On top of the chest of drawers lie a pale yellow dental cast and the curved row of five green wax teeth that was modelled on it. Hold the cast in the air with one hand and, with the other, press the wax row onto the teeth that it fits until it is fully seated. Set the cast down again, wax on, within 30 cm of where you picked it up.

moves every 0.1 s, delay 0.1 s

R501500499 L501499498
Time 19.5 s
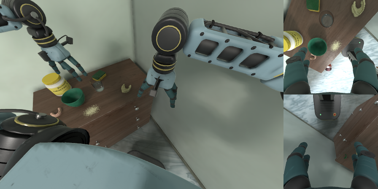C553 R517577305500600500407500537112t519434631i519566631m481566631r481434631e586534275 L419578339500600500593500463112t519566631i519434631m481434631r481566631e390519268

L500500499
L499505500500498498500e496508502
R500499498 L498513502500495496500e490521504
R500499498 L499524505499492493500e485537509
L505534510499491491500e483551516
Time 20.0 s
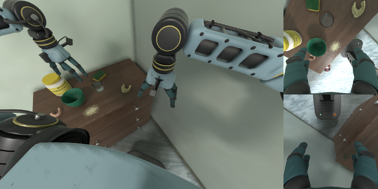C553 R516577305500600500407500537112t519434631i519566631m481566631r481434631e586534275 L418580339503600500594497466112t519566631i519434631m481434631r481566631e388521268

L516542515498492491500e486560526
L531545521497494493500e494563539
L546543526498498496500e504560550
L557535529499501500500e515550556
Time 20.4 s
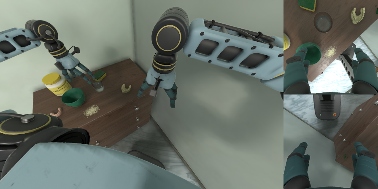C553 R517577305500600500407500537112t519434631i519566631m481566631r481434631e586534275 L424594345513599497596487475112t519566631i519434631m481434631r481566631e384539275

Re499500500 L562524529502504504500e523537558
Re498499501 L559513527504505507500e528523554
L551504523506505509500e527510547
L538499517506504509500e522502534
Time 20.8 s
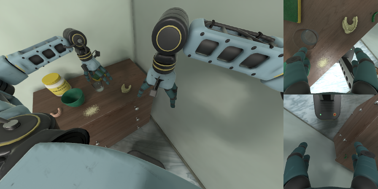C554 R517577305500600500407500537112t519434631i519566631m481566631r481434631e586534275 L442602354509600497595491471112t519566631i519434631m481434631r481566631e390553292

L523497510505502506500
L511497504
hold
hold
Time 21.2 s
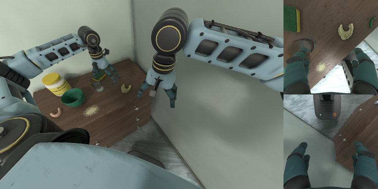C554 R516577305500600500407500537112t519434631i519566631m481566631r481434631e586534275 L449602358502600502595499469112t519566631i519434631m481434631r481566631e395554301

hold
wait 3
L501499497
hold
hold
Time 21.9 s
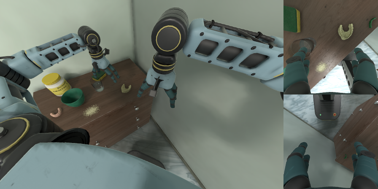C554 R516577305500600500407500537112t519434631i519566631m481566631r481434631e586534275 L449602358502600502595498469112t519566631i519434631m481434631r481566631e396554301

hold
hold
L510502502t500490500i500510500m500510500r500490500
L520506507t500488500i500512500m500512500r500488500
L535513513t500489500i500512500m500512500r500488500
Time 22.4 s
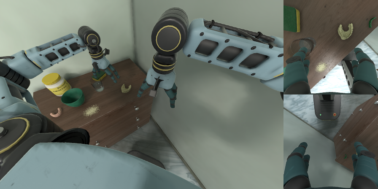C554 R516577305500600500407500537112t519434631i519566631m481566631r481434631e586534275 L450602358502600502595498469112t519564631i519435631m481435631r481565631e396554302

L545521518t500498500i500505501m500505501r500495501
L549531519t500486502i500521502m500521502r500479502
L547541518t500496501i500506501m500506501r500494501
L536548513501501500500t500485500i500523500m500523500r500478500
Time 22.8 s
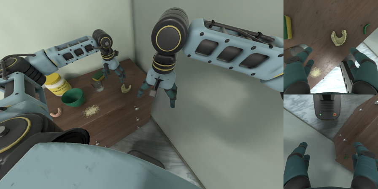C554 R517577305500600500407500537112t519434631i519566631m481566631r481434631e586534275 L462608363502600501595499469089t519553632i519448632m481448632r481552632e405556311

L526551509t500505498i500494498m500494498r500506498
L515545505i500491498m500491498r500509498
L508537502r500513498
L503523500
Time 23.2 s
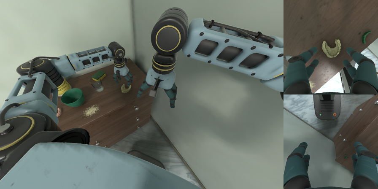C554 R516577305500600500407500537112t519434631i519566631m481566631r481434631e586534275 L472624367502600501595499468077t519549631i519456632m481456632r481545632e413562316

hold
hold
hold
hold
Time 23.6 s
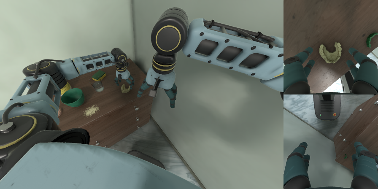C554 R516577305500600500407500537112t519434631i519566631m481566631r481434631e586534275 L473630367502600502595499468088t519552631i519448631m481448631r481552631e414564316

L500502498t500496500i500504500m500504500r500496500
L500506498t500491501i500512501m500512501r500487501
L501511498t500496500i500504500m500504500r500496500
L501515498500499500500t500489500i500516500m500516500r500484500
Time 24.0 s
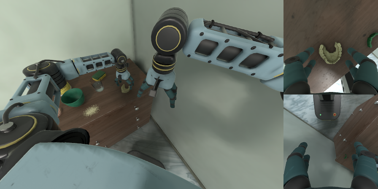C554 R516577305500600500407500537112t519434631i519566631m481566631r481434631e586534275 L472631367502600502595499468077t519547631i519454632m481454632r481546631e414564316

L501516498t500502499i500498499m500498499r500503499
L500515498t500502500
L500512499r500508500
L500509499
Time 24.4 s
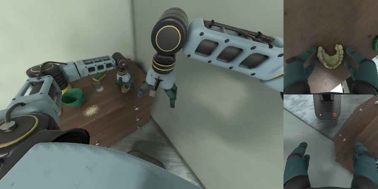C554 R516577305500600500407500537112t519434631i519566631m481566631r481434631e586534275 L473636367502600502595499469074t519546631i519456631m481456631r481545631e415566316

Lt500501500i500498500m500498500r500502500
hold
hold
Lt500495500i500506500m500506500r500495500
Li500505500
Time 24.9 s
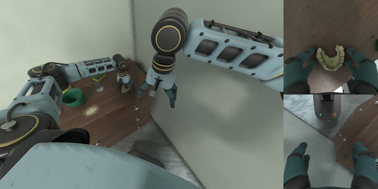C554 R516577305500600500407500537112t519434631i519566631m481566631r481434631e586534275 L473638367502600502595499469078t519547631i519453631m481453631r481548631e415567316

Lt500495500i500505500r500495500
Lt500495500i500505500m500506500r500495500
Lt500495500i500505500m500506501r500495500
Lt500495500i500505500m500506501r500495500
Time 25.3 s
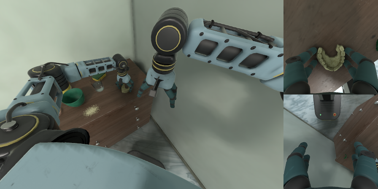C554 R516577305500600500407500537112t519434631i519566631m481566631r481434631e586534275 L472638367502600502595499469066t519541631i519459631m481456630r481542631e415567316

Lt500495500i500505500m500506501r500495500
Lt500501500i500501500r500495500
Lt500501500r500495500
Lt500499500m500501500r500499500
Lt500495500i500507500m500507500r500494500
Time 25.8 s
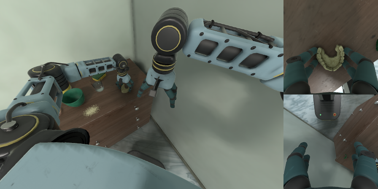C554 R516577305500600500407500537112t519434631i519566631m481566631r481434631e586534275 L472638367501600502595499469063t519539631i519460631m481457631r481537631e415567317

Lt500494500i500508500m500508500r500493500
Lr500493499
Li500509499m500506500
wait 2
R492501499501500502500t500512500i500488500m500488500r500512500 L501493498
R481503499502500504500 L501485498501501499500
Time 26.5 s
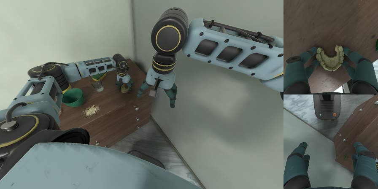C554 R516577305500600500407500537112t519434631i519566631m481566631r481434631e586534275 L472638367502600502595499469060t519536631i519460631m481460631r481535631e415567317

R465505499504501507500t500511500i500489500m500489500r500511500 L500475497501507500500e495487500
R453507499505501510500t500510499i500490499m500490499r500510499 L499469496501515500500e495486500
R443510499507501513500t500511500i500490500m500490500r500510500 L498467493501525501500
R437512500508501515500t500511500i500489500m500489500r500511500 L498468491501534502500i500508500m500502500
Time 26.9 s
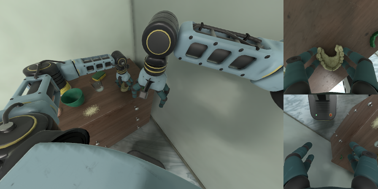C554 R507579305494600503407494537089t519448631i519553632m481553632r481447632e581535277 L472631367502600503593499463060t519536631i519461631m481462631r481535631e414564316

R435514502509502518500t500512500i500489500m500489500r500511500 L497470487502540503500
R434516503510502521500t500512500i500489500m500489500r500511500e476516509 L495472484502544503500
R437519505512502524500t500511500i500489500m500489500r500511500e484519507 L493474481502545503500
R441522506514502527500t500512500i500489500m500489500r500511500 L492477478501546504500
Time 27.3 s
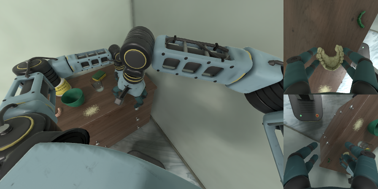C554 R486583307477597512411475537062t519462631i519541631m481541631r481459631e573538281 L471622364501600504570502429060t519536631i519460631m481461631r481535631e410560314

R451524508516503530500t500505500i500488500m500488500r500512500 L491480475501546504500
R461526510517503532500t500505500i500495500m500495500r500505500 L491483473501546504500
R476526511516502533500i500494500m500494500r500506500 L491486471500546504500
R488526512516502533500t500507499i500492498m500492498r500508498 L490489470500546505500
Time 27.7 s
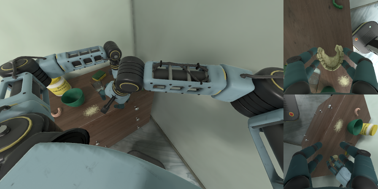C554 R469591310451583528424444534041t519472631i519529632m481529632r481471632e571547282 L469615356500600506526506404060t519536631i519460631m481461631r481535631e405557311

R501527514517502534500t500501499i500498499m500498499r500502499 L489491469500546505500
R511529515518502536500i500499500m500499500r500501500 L489492469500545505500
R519531516519502537500t500498500 L490493471500542504500
R525532518519503538500 L491494474500538504500
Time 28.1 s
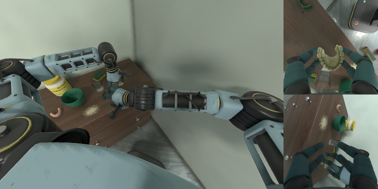C554 R466598316426553542452415522034t519475630i519525631m481525631r481475631e581566278 L465612347498600507475507403060t519536631i519460631m481461631r481535631e399556305

R528533519520504538500 L493496478500531504500
R527534520519504536500 L494497483500524503500
R521531518516503529500 L496498489499515502500
R514526516512503520500
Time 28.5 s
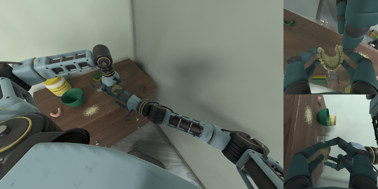C554 R472606324414509551492400504035t519474631i519526631m481526631r481474631e586598258 L462610340497600509441505420060t519536631i519460631m481461631r481535631e395555301

R506517514507502512500
R500509513
R495503511501501503500
R491501509
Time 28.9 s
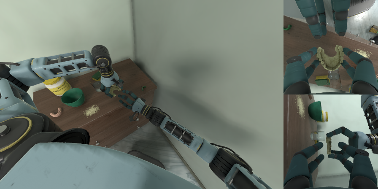C553 R475612329415489552509401494035t519474631i519526631m481526631r481474631e579609250 L462610339497600508435504424060t519536631i519460631m481461631r481535631e395555301

hold
hold
R499499500
hold
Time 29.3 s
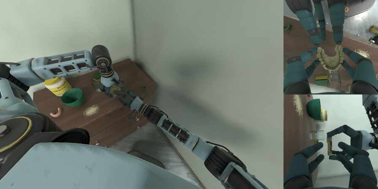C554 R473613332416488552511401494035t519474631i519526631m481526631r481474631e575609251 L462610339497600508436504424060t519536631i519460631m481461631r481535631e395555301

hold
hold
hold
R501499498
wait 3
R497499500501500501500
R493500503503500502500
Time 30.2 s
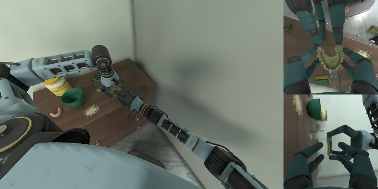C553 R473613332416488553510401494035t519474631i519526631m481526631r481474631e575609251 L462610339497600508436504424060t519536631i519460631m481461631r481535631e395555301

R487500507504501504500
R482500510505501505500
R479499511505501505500
R479498511
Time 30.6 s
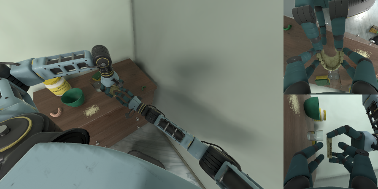C553 R469613334417483552514401490035t519474631i519526631m481526631r481474631e569610252 L462610339497600508436504424060t519536631i519460631m481461631r481535631e395555301

R483497510
R487498507
R493498504
hold
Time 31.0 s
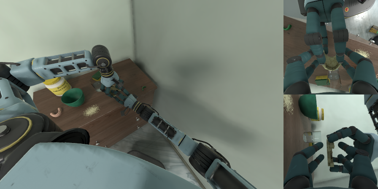C554 R464612337417479552517402487035t519474631i519526631m481526631r481474631e561609254 L462610339497600508436504424060t519536631i519460631m481461631r481535631e395555301

hold
R500499499
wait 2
Rt500504501i500494500m500494500r500506500
R501499498500500501500
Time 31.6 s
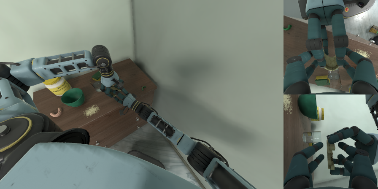C554 R462612338417479552516402487035t519474631i519526631m481526631r481474631e560609255 L462610339497600508436504424060t519536631i519460631m481461631r481535631e395555301

Rt500505500
Rt500506500i500494500m500494500r500506500
Rt500506500i500494500m500494500r500506500
Rt500505500
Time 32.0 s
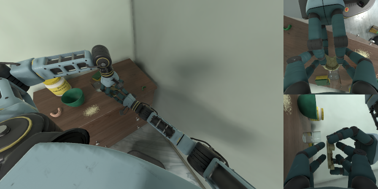C554 R463612338418479552517402487024t519479631i519520631m481520631r481480631e560609254 L462610339497600508436504424060t519536631i519460631m481461631r481535631e395555301

Rt500506500i500494500m500494500r500506500
R500499499t500506500i500494500m500494500r500503500
R500499499t500501500i500494500m500494500r500500499
Ri500494500m500494500
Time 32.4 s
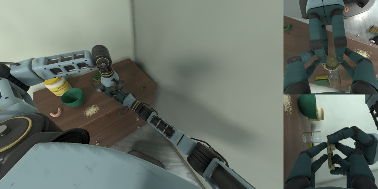C554 R463612338418479552517402487012t519485632i519513631m481513631r481485632e560609254 L462610339497600508436504424060t519536631i519460631m481461631r481535631e395555301

Ri500499499m500494499
Rm500494500
Rt500506498i500493497m500495498r500506498
Rt500511496i500484494m500489494r500514495
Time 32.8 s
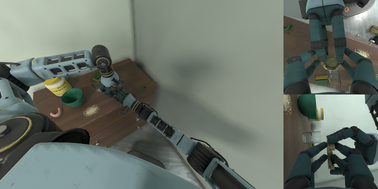C554 R463612338418479552517402487011t519484632i519512631m481507631r481484631e560609255 L462610339497600508436504424060t519536631i519460631m481461631r481535631e395555301

Rt500513495i500482492m500487492r500517493
hold
Ri500484493m500487493r500514494
Rt500513495i500482492m500485492r500516494
Rt500514494i500480490m500483490r500518492
Rr500519492
Rt500515493i500478488m500481489r500520490
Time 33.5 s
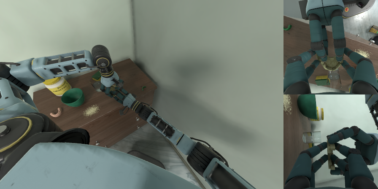C554 R462612338418479552517402487006t519487631i519509631m481506630r481487630e560609255 L462610339497600508436504424060t519536631i519461631m481461631r481535631e395555301

hold
Li500506500r500496500
Rr500520491 L501499499t500499500i500502500m500501500r500499500
Lt500501500i500499500m500499500r500501500
Lt500503500i500497500m500496500r500503500
Lt500505500i500495500m500494500r500505500
Lt500515500i500485500m500486500r500516500
Lt500513500i500490500m500490500
Lt500509500i500494500r500510500
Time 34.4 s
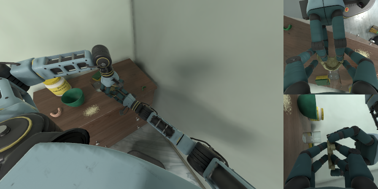C554 R462612338418479552517402487006t519487631i519509631m481506630r481487630e560609255 L462610339497600508436504424071t519543632i519455631m481456631r481541631e395555301

hold
Rt500522489i500469480m500471480r500529483 L500494498t500489500i500511500m500512500r500488500
Rt500527484i500463472m500465472r500536475 L500485498t500489500m500512500r500488500
Ri500462471m500464471r500537474 L501476499t500490500i500511500m500512500r500489500
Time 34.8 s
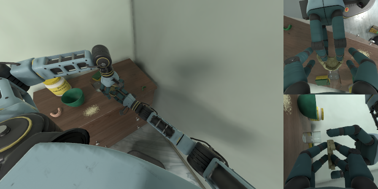C554 R462612338418479552517402487005t519487631i519509631m481506630r481487630e560609255 L462610339497600508436504424083t519550632i519450631m481451631r481550631e395555301

Rt500527484 L502469500501499500500t500490500i500511500m500511500r500489500
Rt500522489i500470480m500470479r500530482 L505470502500497500500t500489500i500511500m500512500r500488500
Rt500519490i500474483m500474482r500526485 L509476505500494500500t500489500i500511500m500512500r500488500
L516485511500488499500t500488500i500512500m500512500r500488500e515496518
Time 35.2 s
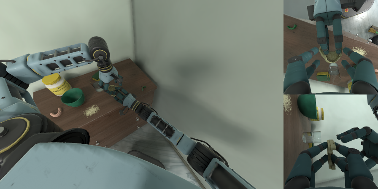C554 R462612338418479552517402487003t519488630i519507630m481506630r481488630e560609255 L462602339497600508436505423056t519536632i519464632m481465631r481535631e396553301

L525492517500479498500t500487500i500512500m500512500r500488500e522498525
L532498523500469497500t500487500i500513500m500512500r500487500e529498529
L537503526500461497500t500495498i500507498m500506498r500494498
L538508527500456497500t500486495i500521493m500521493r500480493
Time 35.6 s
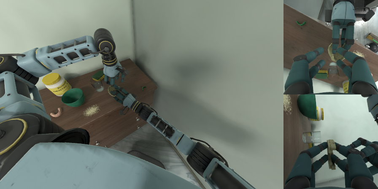C553 R462612338418479552517402487003t519487630i519507630m481506630r481488630e560609255 L469598344497600507453505412028t519521632i519477632m481479631r481522631e402553308

L539512527500454497500t500495498i500507498m500506498r500494498
L538516527500454496500t500488496i500517494m500517494r500483494
L538518527500454496500t500505503i500495503m500495503r500506503
L537521527500453497500m500493503
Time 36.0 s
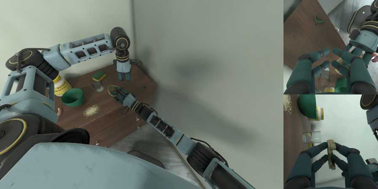C554 R462612338418479552517402487003t519487630i519507630m481506630r481488630e559609254 L481602353497600504500504400005t519511629i519490628m481491628r481509628e414554317

L536524526500453497500t500507503i500491504
L534527525500453498500m500494502
L533530523500453498500
L531533522500453498500
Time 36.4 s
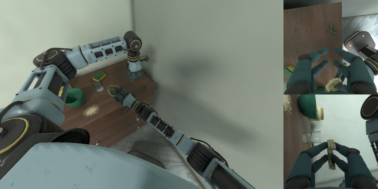C554 R462612338418479552517402487003t519487630i519507630m481506630r481488630e559609254 L492609362498600502550503413015t519516631i519485631m481485631r481515631e427557323

L528536520500454498500
L524539517500458499500
L519541514500465499500
L514539509501475499500
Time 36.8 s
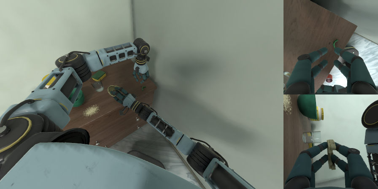C554 R462612338418479552517402487003t519487630i519507630m481506630r481488630e559609254 L501620369499600500586501449015t519516631i519485631m481484631r481516631e439562325

L509534505501485499500
L504525502
L502514500
L500506499501499500500
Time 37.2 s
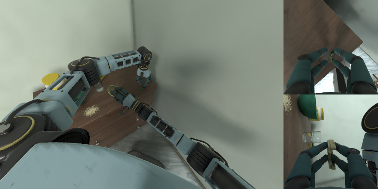C554 R462612338418479552517402487003t519487630i519507630m481506630r481488630e559609254 L505631372500600499595500469015t519516631i519485631m481484631r481516631e445567325

hold
hold
hold
L500502499
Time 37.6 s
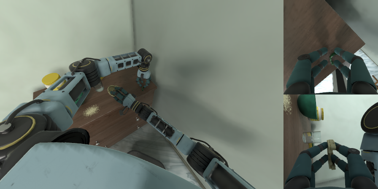C554 R462612338418479552517402487003t519487630i519507630m481506630r481488630e559609254 L505633372500600500595500470015t519516631i519485631m481484631r481516631e446568325

Rt499519491m501473482 L500505500
L500509500
L500510499
L500509498
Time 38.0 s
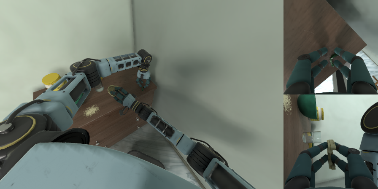C554 R462612338418479552517402487003t518487630i519507630m481506630r481488630e559609254 L505635372500600500595500470015t519516631i519485631m481484631r481516631e446568325

L500507498
hold
L501502499
hold
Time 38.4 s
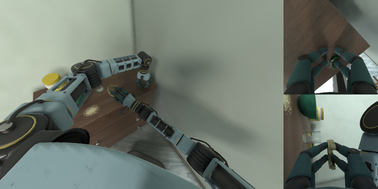C554 R462612338418479552517402487003t518487630i519507630m481506630r481488630e559609254 L505638372500600500595500470015t519516631i519485631m481484631r481516631e446569325

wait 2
Lt500495500i500505500m500505500r500496500
hold
Lt500495500m500505500r500496500
Lt500495500i500505500m500505500r500496500
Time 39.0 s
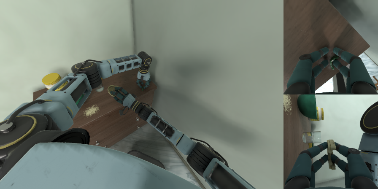C554 R462612338418479552517402487003t518487630i519507630m481506630r481488630e559609254 L505638372500600500595501470008t519512631i519488631m481487631r481513631e447570325

Lt500495500i500505500m500505500r500496500
Lt500495500i500505500m500505500r500496500
Lt500495500i500505500m500505500r500496500
Lt500500499i500501499m500502499r500499499
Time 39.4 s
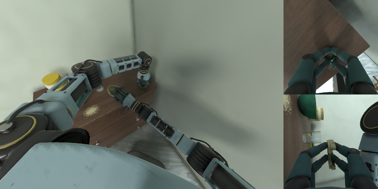C554 R462612338418479552517402487003t518487630i519507630m481506630r481488630e559609254 L505637372499600500595501470000t519507631i519493631m481490632r481510631e447570325

Lr500499499
Lt500501499
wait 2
L500493498
L500486498
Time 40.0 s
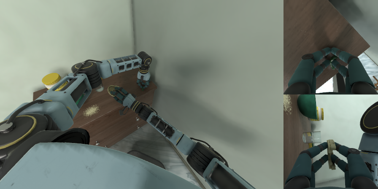C554 R462612338418479552517402487003t518487630i519507630m481506630r481488630e559609254 L505638372499600500595501470000t519508631i519493630m481490631r481510631e447570325

L498477498
L496470497
Rt500519491i500474484 L491463494500499500500
L486458491501498501500
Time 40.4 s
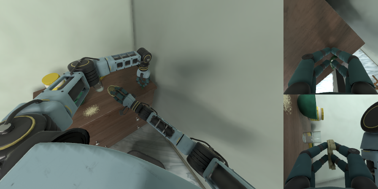C554 R462612338418479552517402487003t518487630i519507630m481506630r481488630e559609254 L504631372500600500595500470000t519508631i519493630m481490631r481510631e445567325

L477454487501497501500
L470452483502496502500
L461453479502496502500
L455457476502495502500
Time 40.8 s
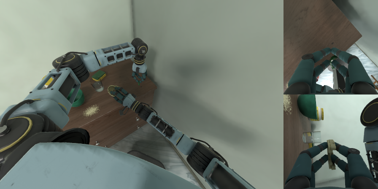C554 R462612338418479552517402487003t519487630i519507630m481506630r481488630e559609254 L497616368499600502596502473000t519508631i519493630m481490631r481510631e435562325

L449462473502495502500
L446467471502495502500
L444472470502495502500
L442477469501495502500
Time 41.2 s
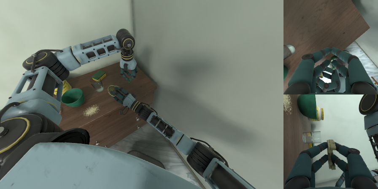C554 R462612338417479552517402487003t519487630i519507630m481506630r481488630e559609254 L481604360497600506598504478000t519508631i519493630m481490631r481510631e419557320

L441483468501495502500
L442490469501496503500
L452498474501497502500
L464504480
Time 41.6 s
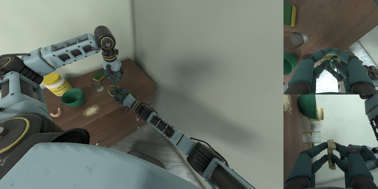C554 R462612338417479552517402487003t519487630i519507630m481506630r481488630e560609254 L462599351495600508598506483000t519508631i519493630m481490631r481510631e402554308

L478508488
L487510493
L494510496
L498508497
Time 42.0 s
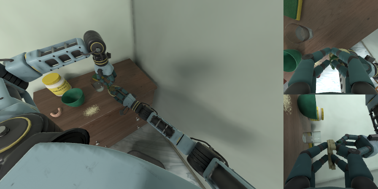C553 R463612338418479552517402487003t519487630i519507630m481506630r481488630e560609255 L455602347495600508599506484000t519508631i519493630m481490631r481510631e395554301

L499505498
hold
hold
Rm500472481r500527484
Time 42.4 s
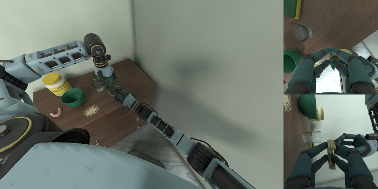C554 R462612338418479552517402487003t519487630i519507630m481506630r481488630e560609254 L454604347495600508599507484000t519508631i519493630m481490631r481510631e394554300

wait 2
L502501498500504500500
L502502498499507500500
L502503498
L501502499
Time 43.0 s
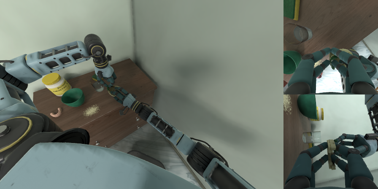C554 R462612338418479552517402487003t519487630i519507630m481506630r481488630e560609254 L455604347495600508598507480000t519508631i519493630m481490631r481510631e394554300

L501502499
L500502499
L500503499
L500503499
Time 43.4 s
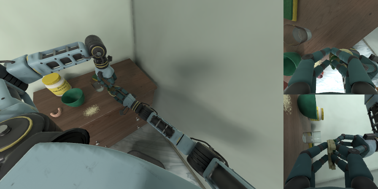C554 R462612338418479552517402487003t519487630i519507630m481506630r481488630e560609254 L455605347495600507597506478000t519508631i519493630m481490631r481510631e395554300

L500503499
L500503499
L500503499
L501503499
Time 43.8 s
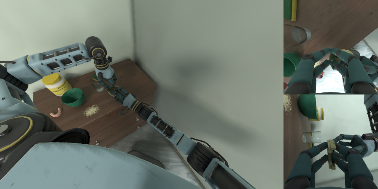C554 R462612338418479552517402487003t519487630i519507630m481506630r481488630e560609254 L454607347495600507597506478000t519508631i519493630m481490631r481510631e394555300

L501503499
L501503499
hold
L500502499
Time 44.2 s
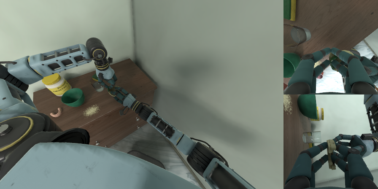C554 R463612338418479552517402487003t519487630i519507630m481506630r481488630e560609254 L455608347495600507597506478000t519508631i519493630m481491631r481510631e394555300

hold
hold
hold
L501498498
L501496498
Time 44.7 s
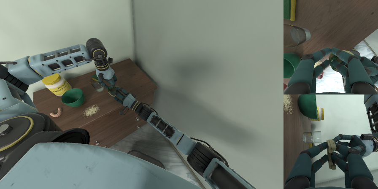C554 R462612338417479552517402487003t519487630i519507630m481506630r481488630e560609255 L454608347495600507597506478000t519508631i519493630m481491631r481510631e394555300

L501495498
L501494498
L501495499
hold
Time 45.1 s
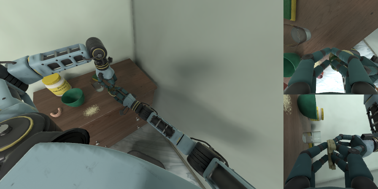C554 R462612338418479552517402487003t519487630i519507630m481506630r481488630e560609255 L455607347495600507597506478000t519508631i519493630m481491631r481510631e394555300

hold
hold
Ri501475485 L501493498
L501486498t500510502i500490502m500490502r500510502
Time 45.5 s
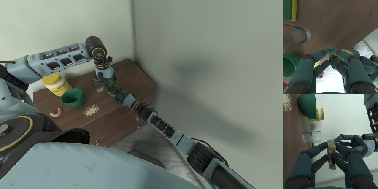C554 R462612338418479552517402487003t519487630i519507630m481506630r481488630e560609254 L455606347495600507597506478000t519508631i519493630m481491631r481509630e395555300

L501476498500494499500t500528503i500471503m500472503r500528503
L501470498501486498500t500536502i500459501m500460501r500539501
L500467499501477498500t500534499i500464499m500465499r500534499
L501468498501471498500
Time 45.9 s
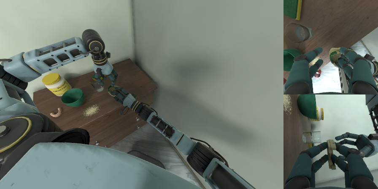C554 R462612338418479552517402487003t519487630i519507630m481506630r481488630e560609254 L455599347496600507599505487055t519536634i519465634m481465634r481536633e395554300

L502475497500473498500t500510498
Re499500501 L504483495500478499500e503494504
L507490492500480499500
L511495488500478499500
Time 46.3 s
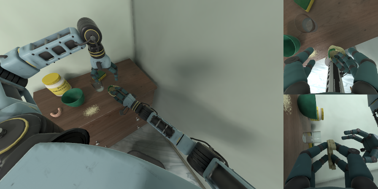C554 R462612338418479552517402487003t519487630i519507630m481506630r481488630e560609254 L455591346496600506599503515085t519551631i519450631m481450632r481550631e395552301

L516500483501472498500
L519504480501467498500
L518508481501468498500
L514511484500470498500
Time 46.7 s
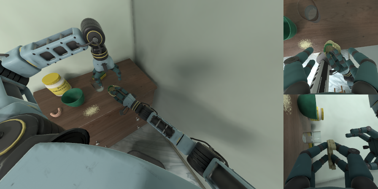C554 R462612338418479552517402487003t519487630i519507630m481506630r481488630e560609254 L460591342496600506589501545085t519551631i519449631m481449631r481550631e396551302

L509516490500471498500
Rt500518492m501471480 L504521494500471498500
L502525497500471498500
L501526498501473499500
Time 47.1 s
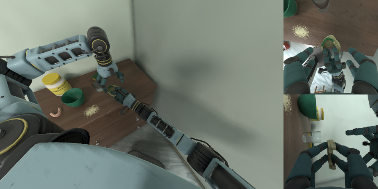C554 R462612338418479552517402487004t519487630i519507630m481506630r481488630e560609255 L463597339496600505570500571085t519551631i519449631m481449631r481551631e397553303

L501524498501480499500
L500519499501488499500
L500512499
L500506499500498500500
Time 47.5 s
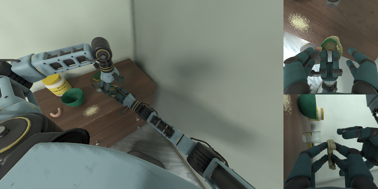C554 R462612338418479552517402487004t519487630i519507630m481506630r481488630e560609254 L463605338496600505553498585085t519551631i519449631m481449631r481551631e397554303

hold
hold
hold
L500502499t500496500i500504500m500504500r500496500
L500506499
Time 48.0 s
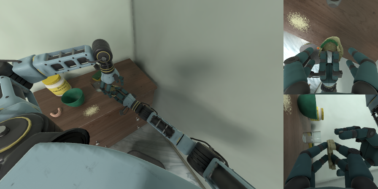C554 R462612338418479552517402487004t519487630i519507630m481506630r481488630e560609254 L463606339496600504552499585085t519551631i519449631m481449631r481551631e397555303

L500510499500500499500t500498500
L500511500t500488500i500519500m500518500r500481500
L500511500t500496500i500506500m500506500r500494500
L500509499t500501500i500498500m500498500r500502500
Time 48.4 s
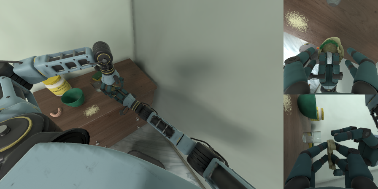C554 R462612338418479552517402487004t519487630i519507630m481506630r481488630e560609254 L463608339496600504552498585075t519546631i519455631m481455632r481545631e396555302

Lm500492499
L500502499500500500500m500493499
Lm500497500
Lm500499500
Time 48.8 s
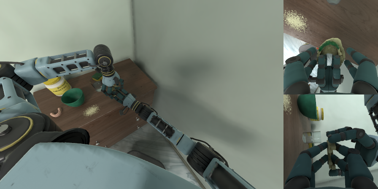C554 R462612338418479552517402487003t519487630i519507630m481506630r481488630e560609254 L462611339497600504552498585076t519547632i519454631m481454631r481545631e396556302

hold
Lm500501500
Lt500496500i500504500m500505500r500496500
hold
Lm500505500
Lt500496500i500504500m500505500r500496500
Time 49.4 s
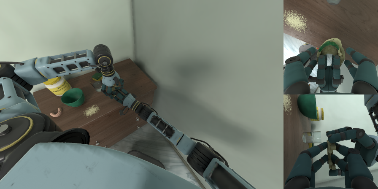C554 R462612338418479552517402487003t519487630i519507630m481506630r481488630e560609254 L462611339497600504552498585073t519544631i519455631m481455631r481544631e396556302

Lt500496500i500504500m500505500r500496500
Lt500496500i500504500m500505500r500496500
Lt500496500i500504500m500500499r500496500
Lt500501500i500504500r500496500
Li500504500r500496500
Li500505500m500500501r500500499
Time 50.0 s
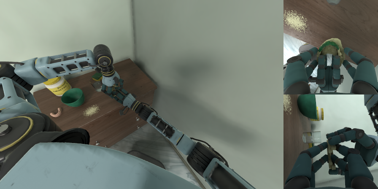C554 R462612338418479552517402487004t519487630i519507630m481506630r481488630e560609255 L462611339497600504552498585063t519541631i519461631m481458630r481539631e396556302

Lt500497499m500506500r500496499
Lt500494499i500507499m500509500r500493499
hold
Lt500496500m500507500
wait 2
Rt500510496i501487493m501484491r501514493
R502499498t500499500i500499500m500500501r500499500
Rt500498500i500502500m500502500r500498500
R502500497t500496500i500504500m500504500r500496500
R502500497t500490500i500514500m500515500r500490501
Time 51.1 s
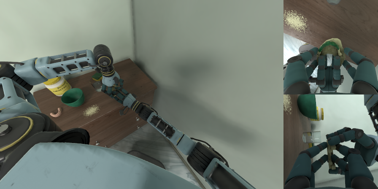C554 R463612338418479552517402487008t519485631i519509631m481508631r481486630e560609254 L462611339497600504552498585060t519539631i519463631m481460631r481538631e396556302

R504499496t500484500i500522499m500523500r500484501
R510499493t500490500i500522498m500525499r500489500
R517499488i500511499m500512500r500494500
R527499481i500502500m500503500r500498500
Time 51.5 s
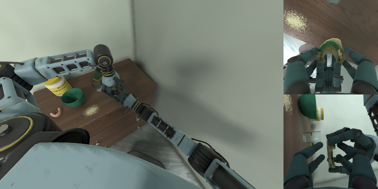C554 R464612337418479552517402487038t519472631i519527631m481526631r481474631e561609254 L462611339497600504552498585060t519539631i519463631m481460631r481538631e396556302

R535499475m500497501 L501500499
R540499473 L500504501499500500500
R540499473 L498510505
R533499477i500499500 L496519509498500499500
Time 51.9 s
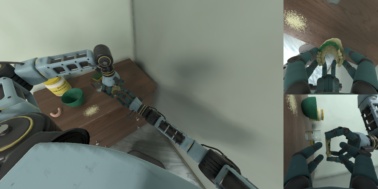C554 R474612331418479553517402488041t519472631i519529631m481529631r481472631e572612248 L462611339497600504552499585060t519539631i519463631m481460631r481538631e396556302

R525499482 L494526512498500498500
R515499489 L494533512497500497500
L494538511497500497500
L496539508
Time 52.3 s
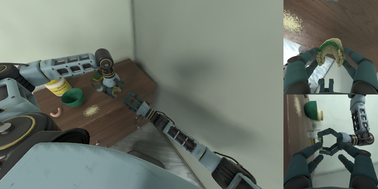C553 R482612325418479553517402487040t519472631i519529631m481528631r481472631e581612242 L461619343498600501552500585060t519539631i519463631m481460631r481538631e397557303

L497537505498500498500
L499532502
L500527501
R501499499 L500520500e503502503
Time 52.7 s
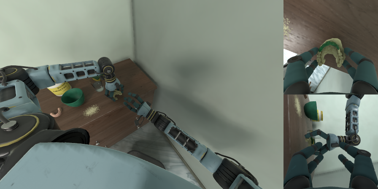C554 R483612324418479552517402487040t519472631i519528631m481528631r481472631e581612241 L460631345501600497552502585060t519539631i519463631m481460631r481538631e398560303

L500515499
L500509499
L501506499
hold
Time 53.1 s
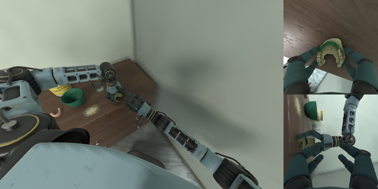C554 R483612324418479552517402487040t519472631i519528631m481528631r481472631e581612241 L459637345501600497552502585060t519539631i519463631m481460631r481538631e399561304

hold
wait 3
Lt500498500i500503500m500503500r500497500
L500500499t500501500i500501500m500501500r500501500
L500499499t500502500i500498500m500498500r500502500
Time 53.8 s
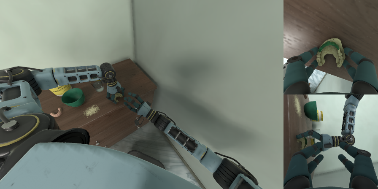C553 R483612325418479552517402487040t519472631i519528631m481528631r481472631e581612242 L460638346501600498552501585060t519539631i519463631m481460631r481538631e399561305

L500497499t500505500i500496500m500496500r500504500
L500490499t500511500i500488500m500489500r500511500
L500480498t500512500i500488500
L501466498t500507500i500491500m500493500r500508500
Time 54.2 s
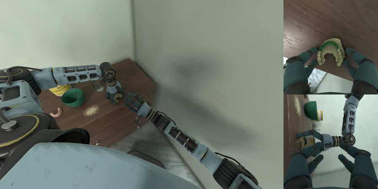C554 R483612325418479552517402487040t519472631i519528631m481528631r481472631e581612241 L459636346501600498552501585074t519546631i519456631m481454631r481545631e399561304

L501455498t500501500m500498500
L500448499r500501500
L500446499
L500453499
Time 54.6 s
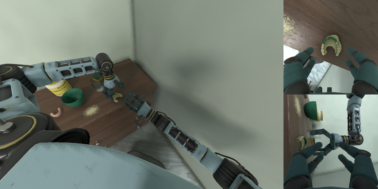C553 R483612324418479552517402487040t519472631i519528631m481528631r481472631e581612241 L459623345501600498552501585084t519550631i519450631m481450631r481550631e397558303

L500463498
L501477498
hold
L501495499
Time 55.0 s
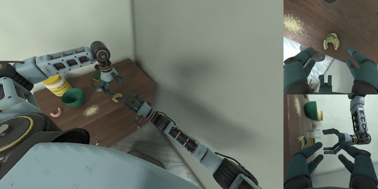C553 R483612325418479552517402487040t519472631i519528631m481528631r481472631e581612241 L459611345501600498552501585084t519550631i519450631m481450631r481550631e396556302

hold
hold
hold
hold
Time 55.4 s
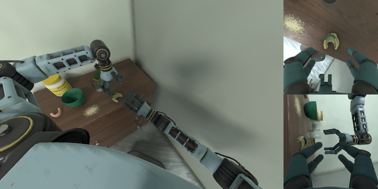C553 R483612324418479552517402487040t519472631i519528631m481528631r481472631e581612241 L459611345501600498552502585084t519550631i519450631m481450631r481550631e396556303

hold
hold
hold
hold
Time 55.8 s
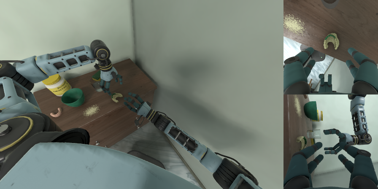C553 R483612324418479552517402487040t519472631i519528631m481528631r481472631e581612241 L459611345501600498552502585084t519550631i519450631m481450631r481550631e396556303

done
